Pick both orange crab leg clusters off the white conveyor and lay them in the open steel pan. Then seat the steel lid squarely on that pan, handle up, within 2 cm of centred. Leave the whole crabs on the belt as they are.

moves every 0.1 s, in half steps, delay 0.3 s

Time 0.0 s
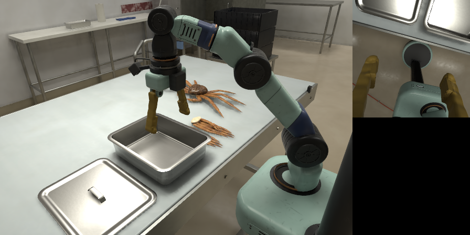C529 R491579384500600500569500572100e535544376

hold
R500504500e500504500
R500516500e500516500
R500532500e500532500
R502546500e504538499
R502556500e511538498
R500554500e508540500
R500544500e502544500
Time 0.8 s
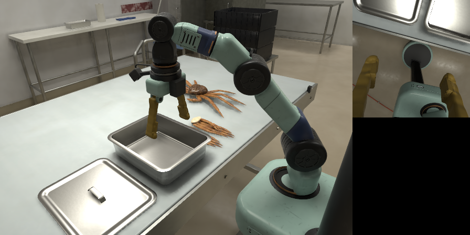C529 R491585384500600500569500572100e536549376

R500542500e500542500
R500540500e500542500
R502540500e500542500
R502542500e500544500
R500540500e498546502
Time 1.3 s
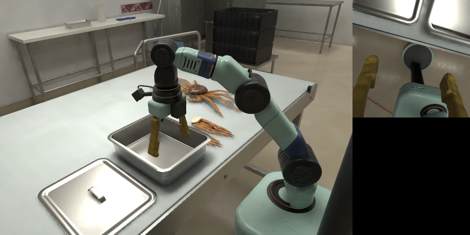C529 R491598384500600500569500572100e537560375

R500530500e489550502
R500516500e491534502
hold
hold
R510504522502500502500
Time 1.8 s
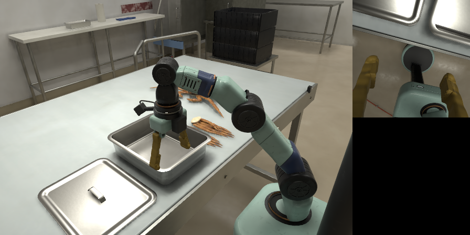C529 R491606384500600500569500572100e535571376

R523510548505500505497
R536512573508500510500
R545514589512500511494
R549516598514500511500
R550518601514500511500
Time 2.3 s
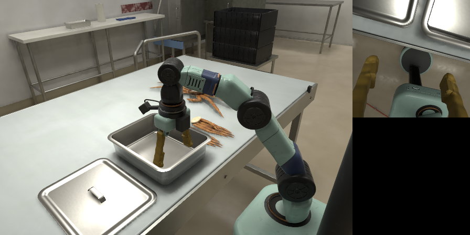C529 R495608392496600503569501572100e543567377

R550518602514500511500
R550516602516500512496
R550516602516502512500
R550516602514502511500
R550518602514500511500
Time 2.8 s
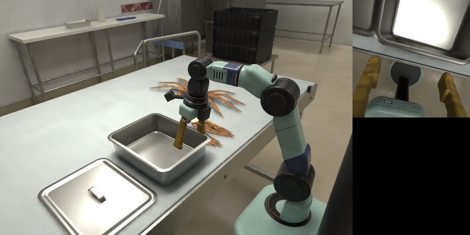C529 R508612418485598512569501572090e556562379

R550518602516500512496
R550516602516502512500
R550516602514502511497
R550516602514500509500
R550516604516500510500
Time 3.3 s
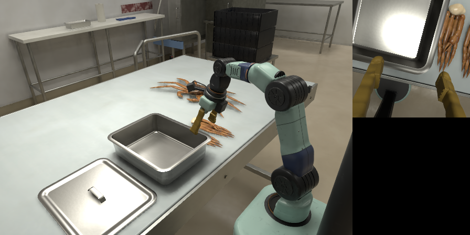C529 R521617444474594523569502572086e560563385

R550516604516502512500
R548518602514502511496
R543528597514502511500
R536542591512502509500
R524558579509502506500
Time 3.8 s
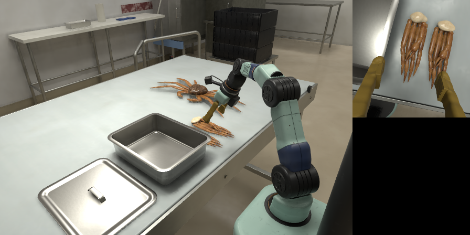C529 R534621470465588532569501572079e563570400

R513568564
R505562546504500501500
R502548531
R501528516
hold
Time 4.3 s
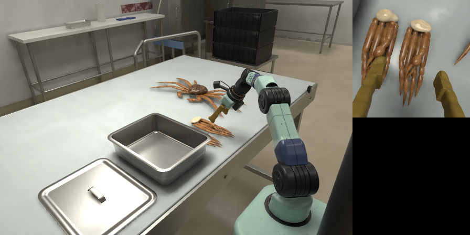C529 R539636488460584537569501572079e566584415

hold
hold
R488506510504500503500
R475514521507502508500
R468518528510502510500
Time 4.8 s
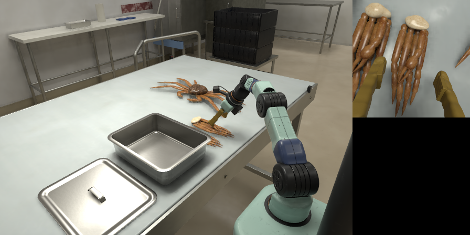C529 R540639490461584538569500572079e566587417

R468518528510500510500
R468520526510500510500
R472522525509502508500
R479522520505502505500
R487524514
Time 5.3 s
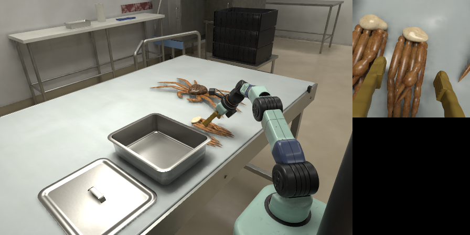C529 R532644496455578544570500572079e564593419

R490524510
R492522509502500500500
R495516505
hold
R500502500
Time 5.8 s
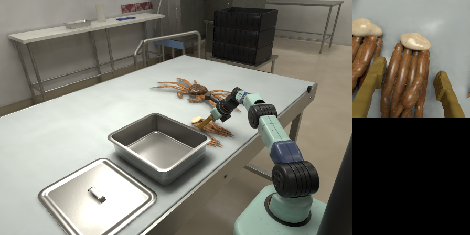C529 R528650499453576546570500571079e562600422

hold
hold
R500502500500500500480
hold
hold
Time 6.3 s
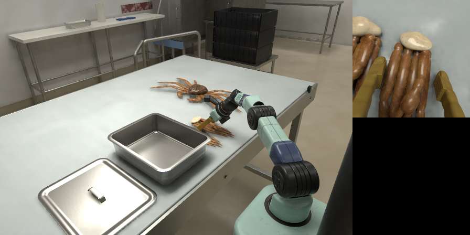C529 R528651500453575546570500571079e562600422

hold
hold
hold
R500502502
R500500502
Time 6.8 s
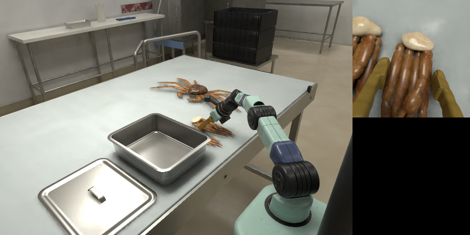C529 R528651499453575546570500571066e562600422

R500494502
R500476500
R501456496
R498436491
R491424484
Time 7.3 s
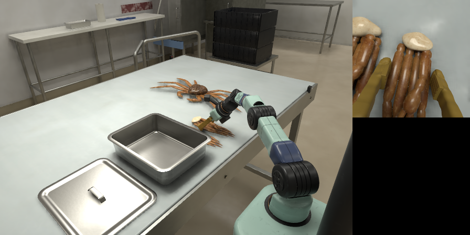C529 R528649500453576546570500571064e562600422

R482422478
R477430475
R476444477
R481458482
R490476490
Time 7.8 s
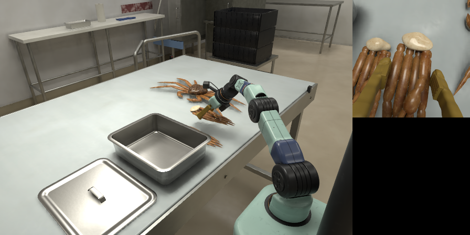C529 R525631496454576546570500571064e560590418

hold
hold
hold
R481498486
R457498471
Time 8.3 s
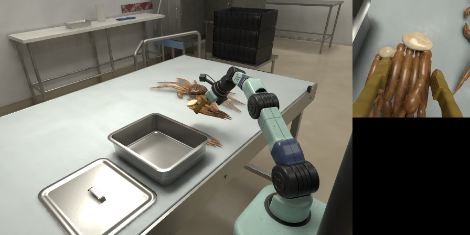C529 R523626493453575546570500571064e559587416

R432496455
R417496446
R408496440
R406498439
R407496438
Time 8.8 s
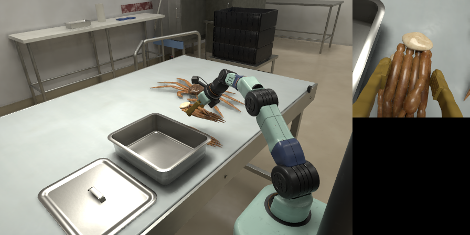C529 R510625485454575547571499571064e554580410

R408498440
R414512443
R422532451
R449558471
R476578489
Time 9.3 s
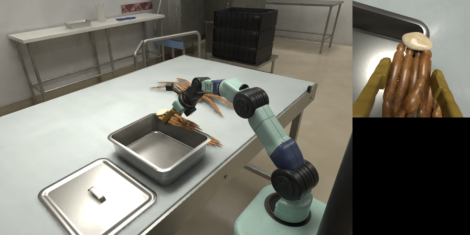C529 R486626470454575547571499571064e544578402

R494582501
R502574502
R504556503
R504540501
R502522500
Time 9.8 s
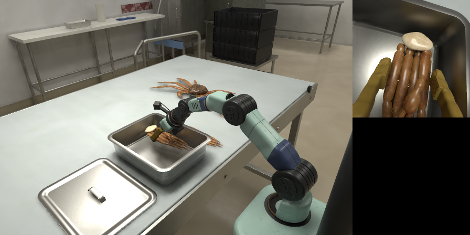C529 R478644466453575546570500571064e538583403

R502510500500498500513
hold
hold
hold
hold
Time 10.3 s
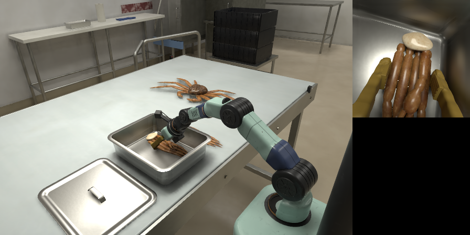C529 R479650466453575546569500572064e538585404

hold
hold
hold
R500478500
R502454498
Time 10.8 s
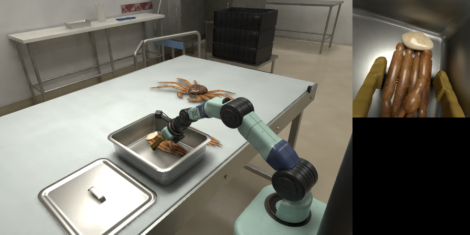C529 R479650466453575546569500572077e538585404

R502426498
R506412499
R525412505496500497500
R550426513495500495500
R575458522493500492500
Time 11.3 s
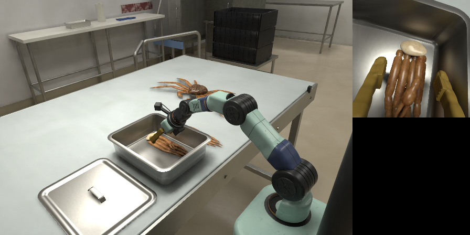C529 R479636466453575546569500572077e540580402

R594486530492500490503
R601502534490500490500
R601504534490500490500
R602504532488500487500
R598510531490502488500
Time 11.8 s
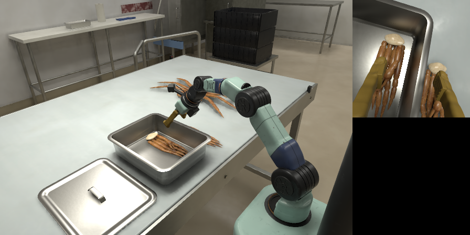C529 R499626472458581541569500572077e549576403

R570534529492502490500
R538558524495500493500
R509562516497500495500
R496550507
R493528503
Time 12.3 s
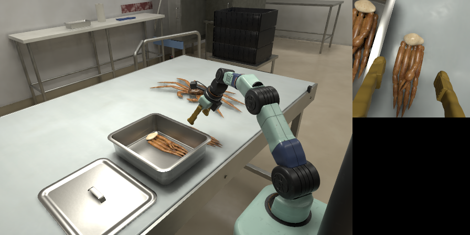C529 R519633479464587534569501572080e555580410

hold
hold
hold
R493508503505500505500
R487516505510500510500
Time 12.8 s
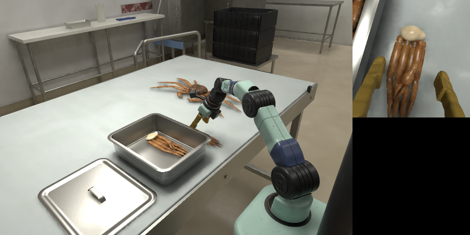C529 R518640480465587534570500572080e554583412

R482520506512500513500
R484522509512502513500
R486526509509502508500
R488530510505500505500
R488530510
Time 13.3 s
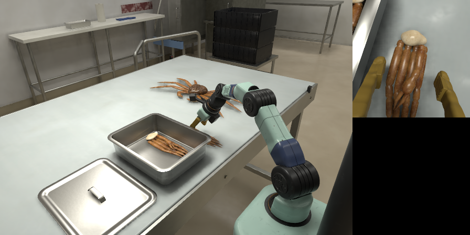C529 R515644481458582540570500572080e554582411

R490528510
R495518505
R498510502
hold
R500500500
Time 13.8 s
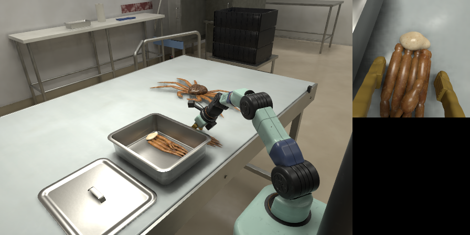C529 R512651484457580542570500572080e553586414

R500500500500500500479
hold
hold
hold
R500500500
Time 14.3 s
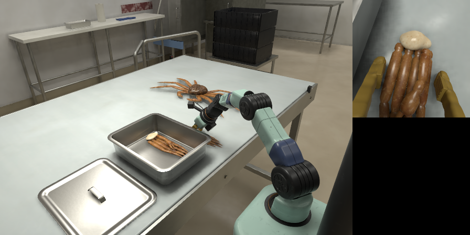C529 R512651484457580542570500572080e553586414

hold
hold
R498498500
R500492500
R502478502
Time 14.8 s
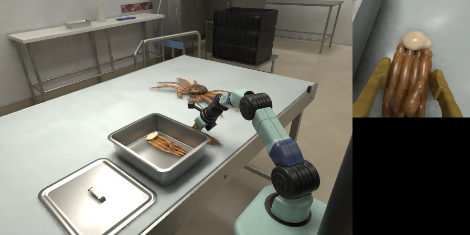C529 R512651484457580542570500572064e553586414

R508460502
R510440500
R510426500
R509424498
R507428497
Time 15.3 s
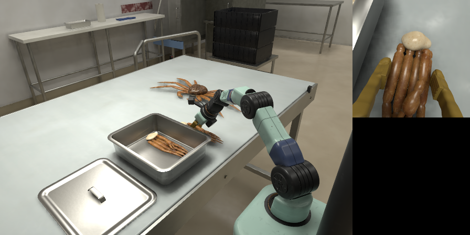C529 R513643484457580542570500572064e554583412

R507438497
R505454497
R502476498
hold
hold
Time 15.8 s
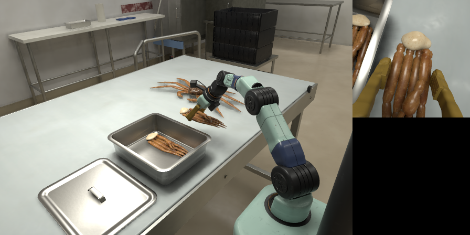C529 R515627483457580542570500572064e556580410

hold
hold
R481498486
R457498471
R434496453
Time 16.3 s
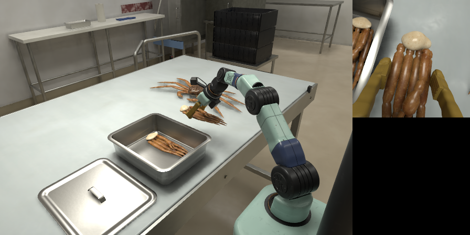C529 R515626483457580542570500572064e556580410

R420496442
R411496436
R409498436
R407498438
R407496438
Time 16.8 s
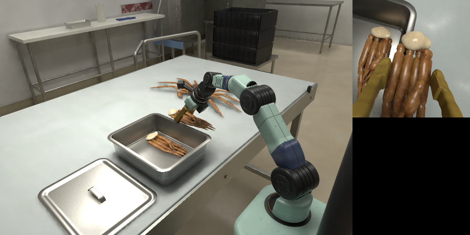C529 R498625472457580542570500571064e549576403

R407496436
R409500436
R414514443
R426532452
R451558469
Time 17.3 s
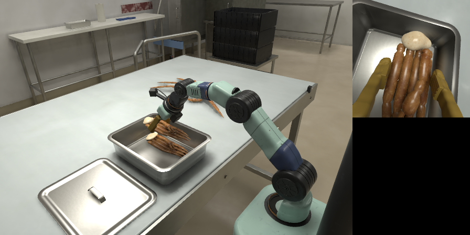C529 R474625455457580542570500571064e537579397

R478578489
R494582501
R501574504
R502556502
R502538500
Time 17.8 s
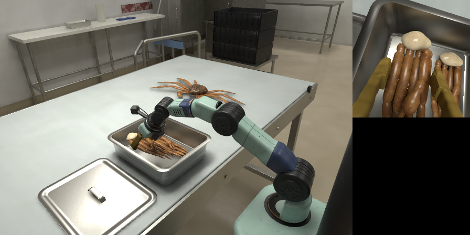C529 R462640449457580542570500572064e530586396

R502522500
R504510501500500500513
hold
R502500500
hold
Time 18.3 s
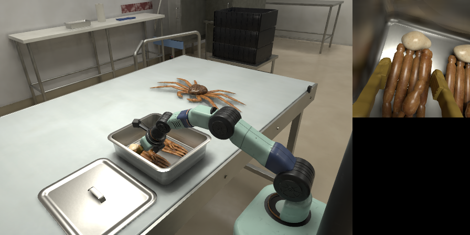C529 R462650449457580542570500572064e528588397

hold
hold
hold
hold
R500478500
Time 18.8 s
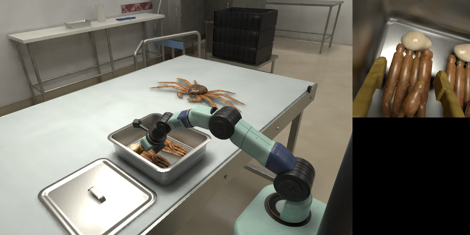C529 R462650449457580542570500572077e528588397

R502452498
R503426496
R501410494500500500494
R489412475502498500500
R475428452504496503484
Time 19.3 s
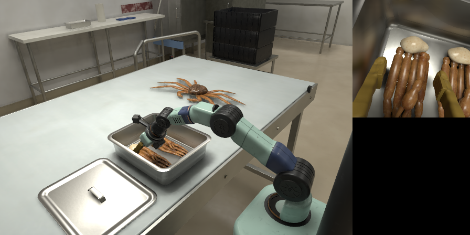C529 R463641449457580542570500572077e530585396

R462458429505496505500
R453484412507496508482
R450498406508494510500
R448502405508492510492
R450504408506492509500
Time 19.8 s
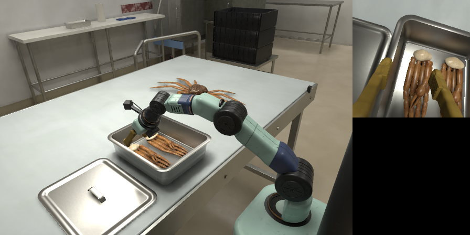C529 R456626435453577544568500573052e530580388

R451508410505494507496
R455520415503496505500
R458530420501496504500
R460538426
R465542433500498502500
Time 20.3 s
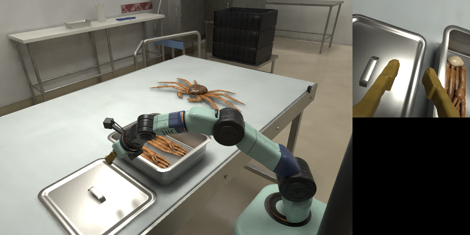C529 R443628411446570546565499576040e525582376

R471538445
R480528461
R490514480
hold
R500500500
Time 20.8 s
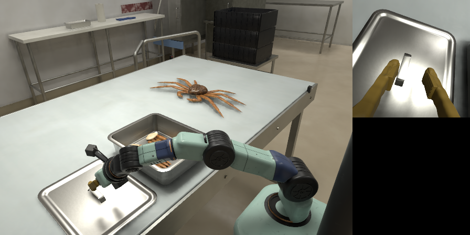C529 R434637396445569546564500577040e518592369

hold
hold
R490514510505502505500
R482528519508502510500
R479536520510502512500
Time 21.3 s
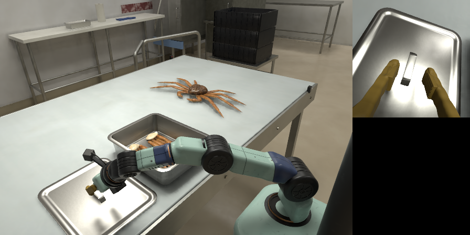C529 R434638395444569546564500577040e518593369

R479534520508500510500
R482532517505500507500
R487528514
R494518507
R498510502
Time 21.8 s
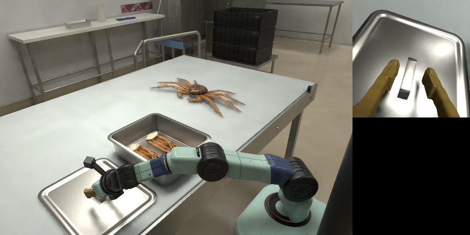C529 R429646400440562551565500576040e515601370

R500504500
hold
hold
R500500500500500500460
hold
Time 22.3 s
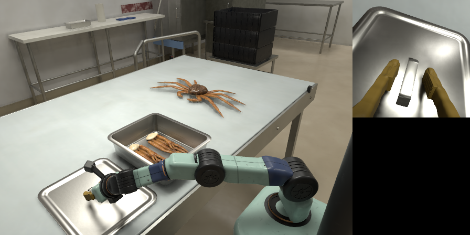C529 R428649400440561551565500576040e514604370

hold
hold
hold
hold
hold
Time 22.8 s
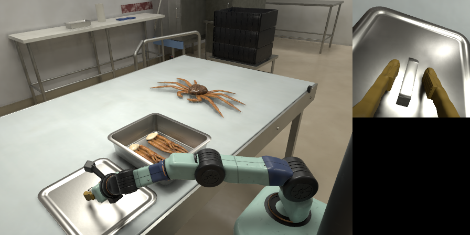C529 R428649400440561551565500576021e514604370

R500496500
R502492500
R506478493500502500500
R512462484500506500500
R515450477500506500500
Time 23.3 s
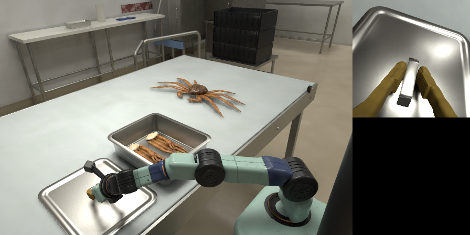C529 R428649400440562551565500576017e514603370

R517440475500504500500
R519434479500504500500
R518428483
R517426485
R517428487
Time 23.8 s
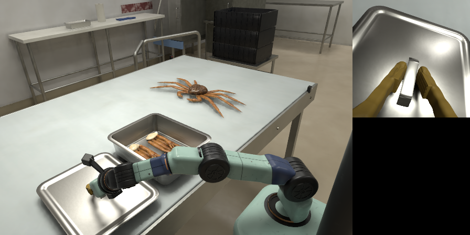C529 R432636395443562553568500573017e517595367

R514440491502500502500
R510454492
R507472495
hold
hold
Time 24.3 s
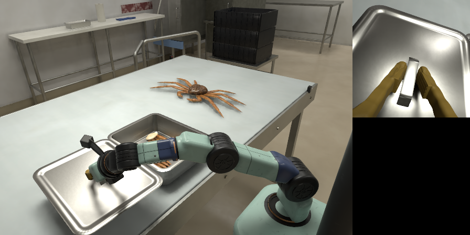C529 R435621392443562554568500573017e520588365

hold
hold
hold
hold
R502494500
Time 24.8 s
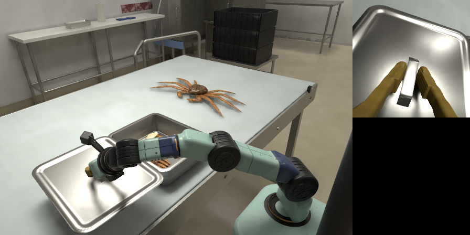C529 R436620392443562554568500573017e520588365

hold
hold
hold
R516498520
R532498541
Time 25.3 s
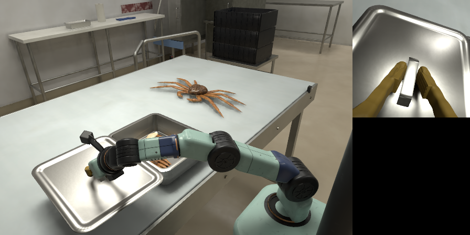C529 R436619392443562554568500573017e520588365

R550496566
R561494578500500500500
R564496583
R564498585
R562498585
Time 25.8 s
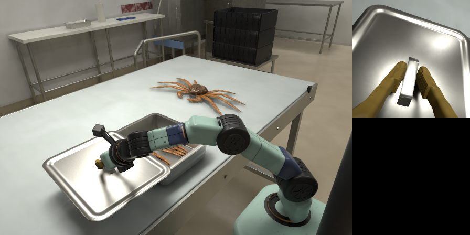C529 R444619404441561553568500574017e529576371

R562498585500500498500
R562496585
R562496586
R562496586
R560496584
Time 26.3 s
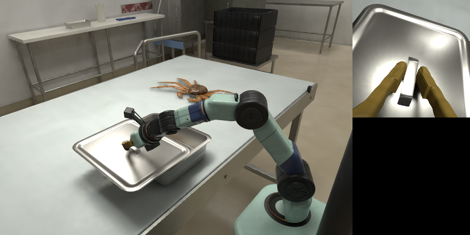C529 R460619426441562552567501575017e541568379

R558498582
R554500575
R536516553
R519532526502500500500
R507534508
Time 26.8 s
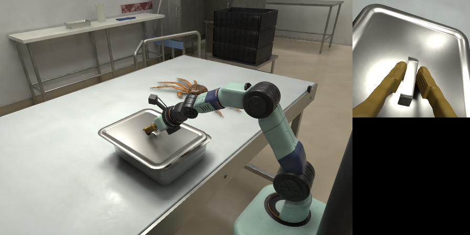C529 R475620447441562552567501574017e547567386

R502526500
R502516498
R504510499
R504504499
R508502500
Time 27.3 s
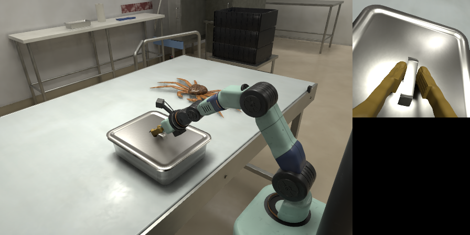C529 R477627451441561553567500574017e546569389

R510502500
R510504500498500498525
hold
hold
R502504500500500500500
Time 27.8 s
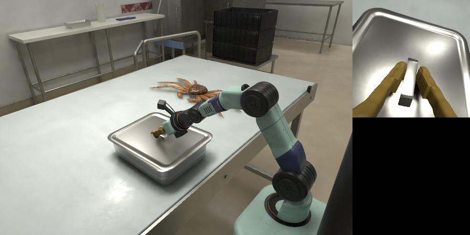C529 R478628450441561553567500574017e547568389

hold
hold
hold
hold
R507484495498500500508
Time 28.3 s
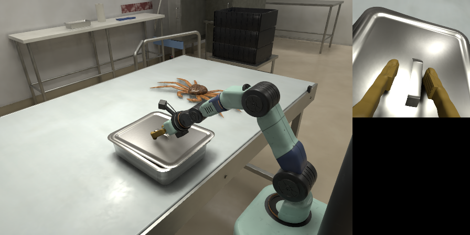C529 R479628450442561553567499574042e547568389

R515464489498500500527
R525440477
R536428467500498500540
R541424460500498500540
R543430460500500500540
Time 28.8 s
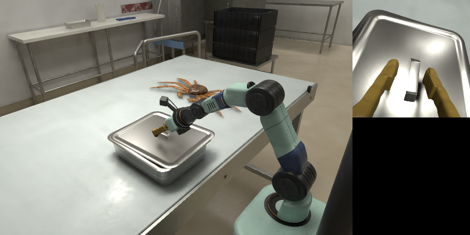C529 R482621448442562553567500574042e551565385

R535446469500500500523
R525462479
R513482488
hold
hold
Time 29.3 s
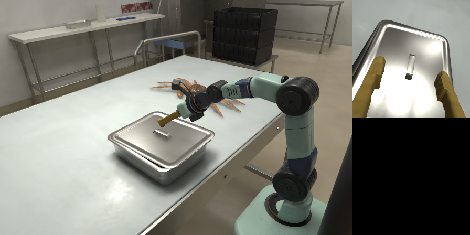C529 R492605439441561553567500574096e563560374

hold
R500498500
hold
hold
hold
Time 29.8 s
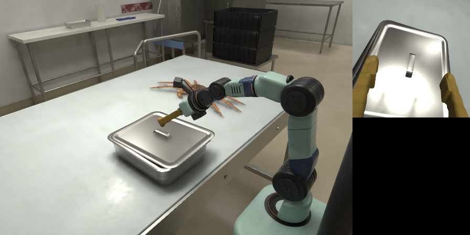C529 R492605439441561553567500574100e564560373

hold
hold
R500500502
hold
hold
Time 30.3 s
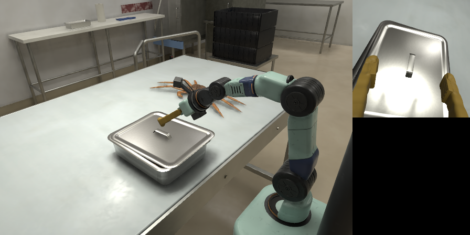C529 R492604439441561553567500574100e564560373

R500502500
hold
hold
R494510507495500495488
R488520516488500487470
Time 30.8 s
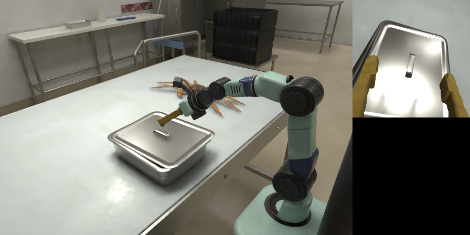C529 R492605439441561553567500574100e564560374

R483532525484500480500
R480538528482498478460
R480540528480498477473
R482538529480498479484
R485530523485500483500
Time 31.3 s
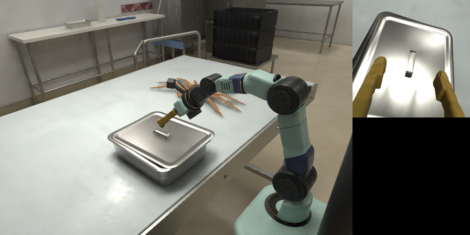C529 R489611443449573545566500575058e555563381

R488522518490500488500
R494512509495500493500
R497504504
hold
hold
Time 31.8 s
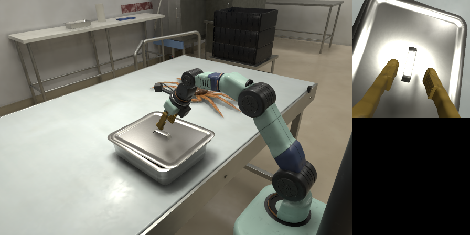C529 R485618448460585535566500575042e545571392

R492514507
R485530513
R482536517
R483532515
R487528512
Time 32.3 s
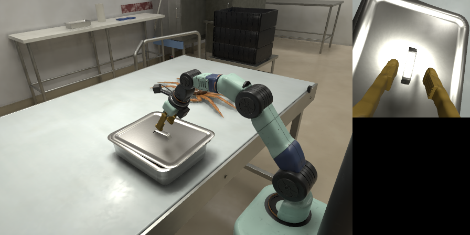C529 R484621450460585535566500575042e543572394

R490524508
R495518505
R497510504
hold
hold
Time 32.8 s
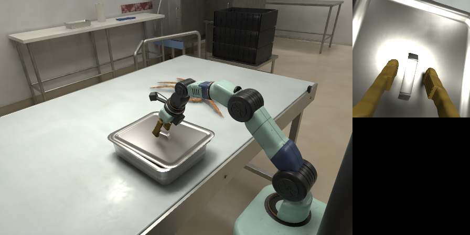C529 R480628453460585535566500575042e540576396

R500500500500502500460
R500500500500502500460
R500500500500500500460
hold
hold
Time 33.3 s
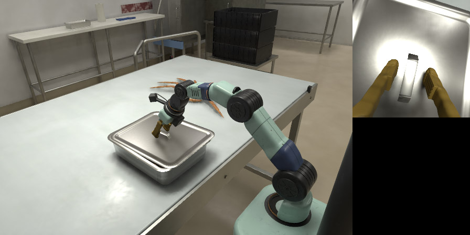C529 R480628453461585536566500575042e540576396

R500500500500500500472
hold
hold
hold
R502496500
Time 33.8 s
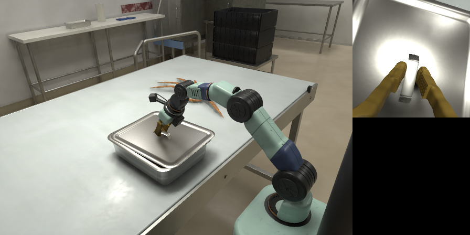C529 R480628453460585535566499575017e540576396

R500494500
R496490497500502500500
R491488494500506502500
R489492492500506502500
R489500492500506500500
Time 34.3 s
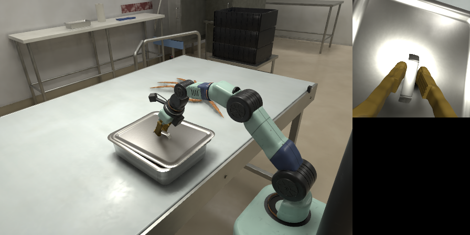C529 R480628453461585535567500575017e540576396

R493502492
R499502496
R502502498
R502504500
R498502500
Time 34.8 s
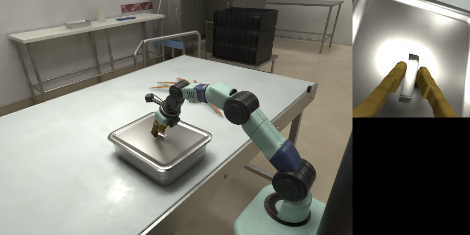C529 R477628451462585537570500572017e538577396

R494502499
R492502498
R492502498
hold
hold
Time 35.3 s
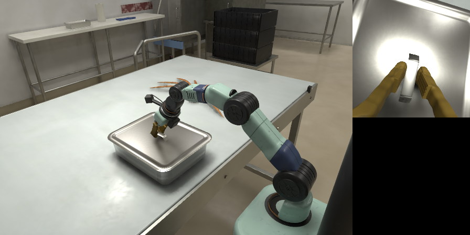C529 R477629451462585537570500572017e538578396

R498498502
hold
hold
hold
R500498500500500500500
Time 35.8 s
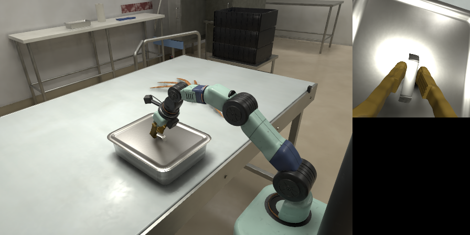C529 R476629451462585537570500572017e537578396

hold
hold
hold
hold
hold
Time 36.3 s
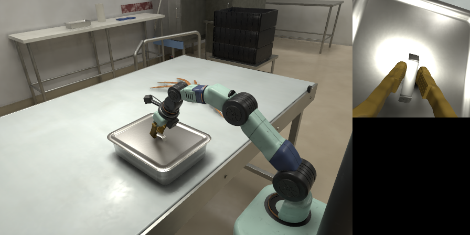C529 R476629451462585537570500572017e537578396

hold
hold
R500500500500500500525
hold
hold
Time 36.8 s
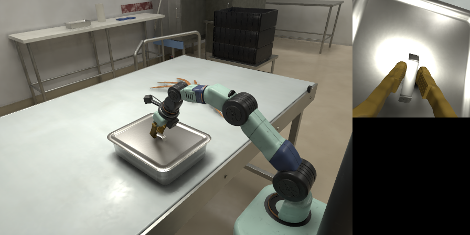C529 R476629451462585537570500572017e537578396

hold
hold
hold
R502496498500500500507
R505480495
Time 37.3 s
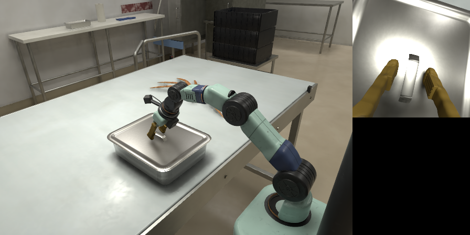C529 R476629451462585537570500572042e537578396

R513460488500500500520
R526438475
R536428465500500500527
R543426460
R545434460500500500517
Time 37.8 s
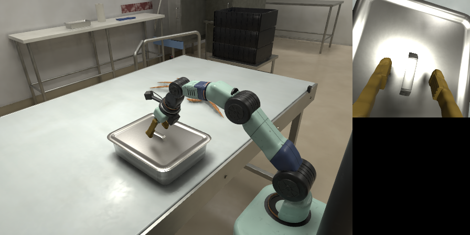C529 R479621448462585537570500572069e540574393

R538450467
R525466477
R513484488
hold
hold
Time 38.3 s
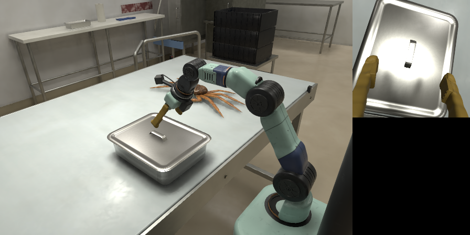C529 R488606439462584537570500572100e549566385

hold
hold
hold
hold
hold
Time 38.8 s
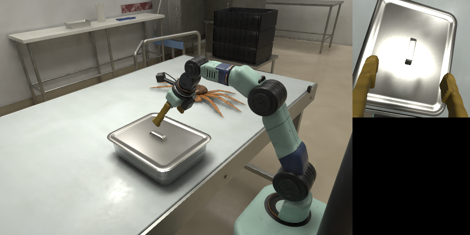C529 R489606439462585537570500572100e550566385

hold
hold
hold
hold
hold
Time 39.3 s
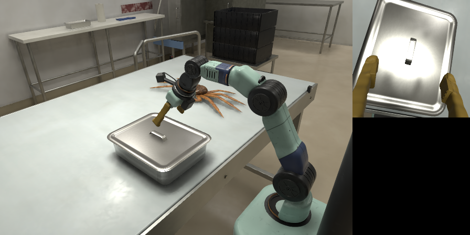C529 R489606439462585537570500572100e550566385

hold
hold
hold
hold
hold
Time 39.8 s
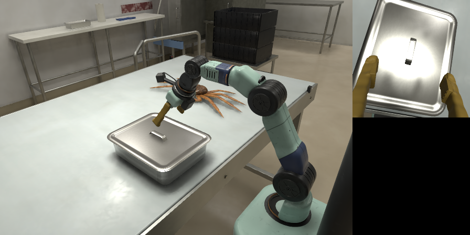C529 R489606439462585537570500572100e550566385

hold
hold
hold
hold
hold
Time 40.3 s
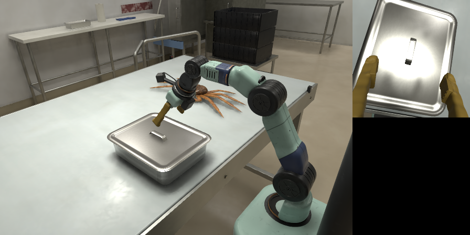C529 R489606439462585537570500572100e550566385

done
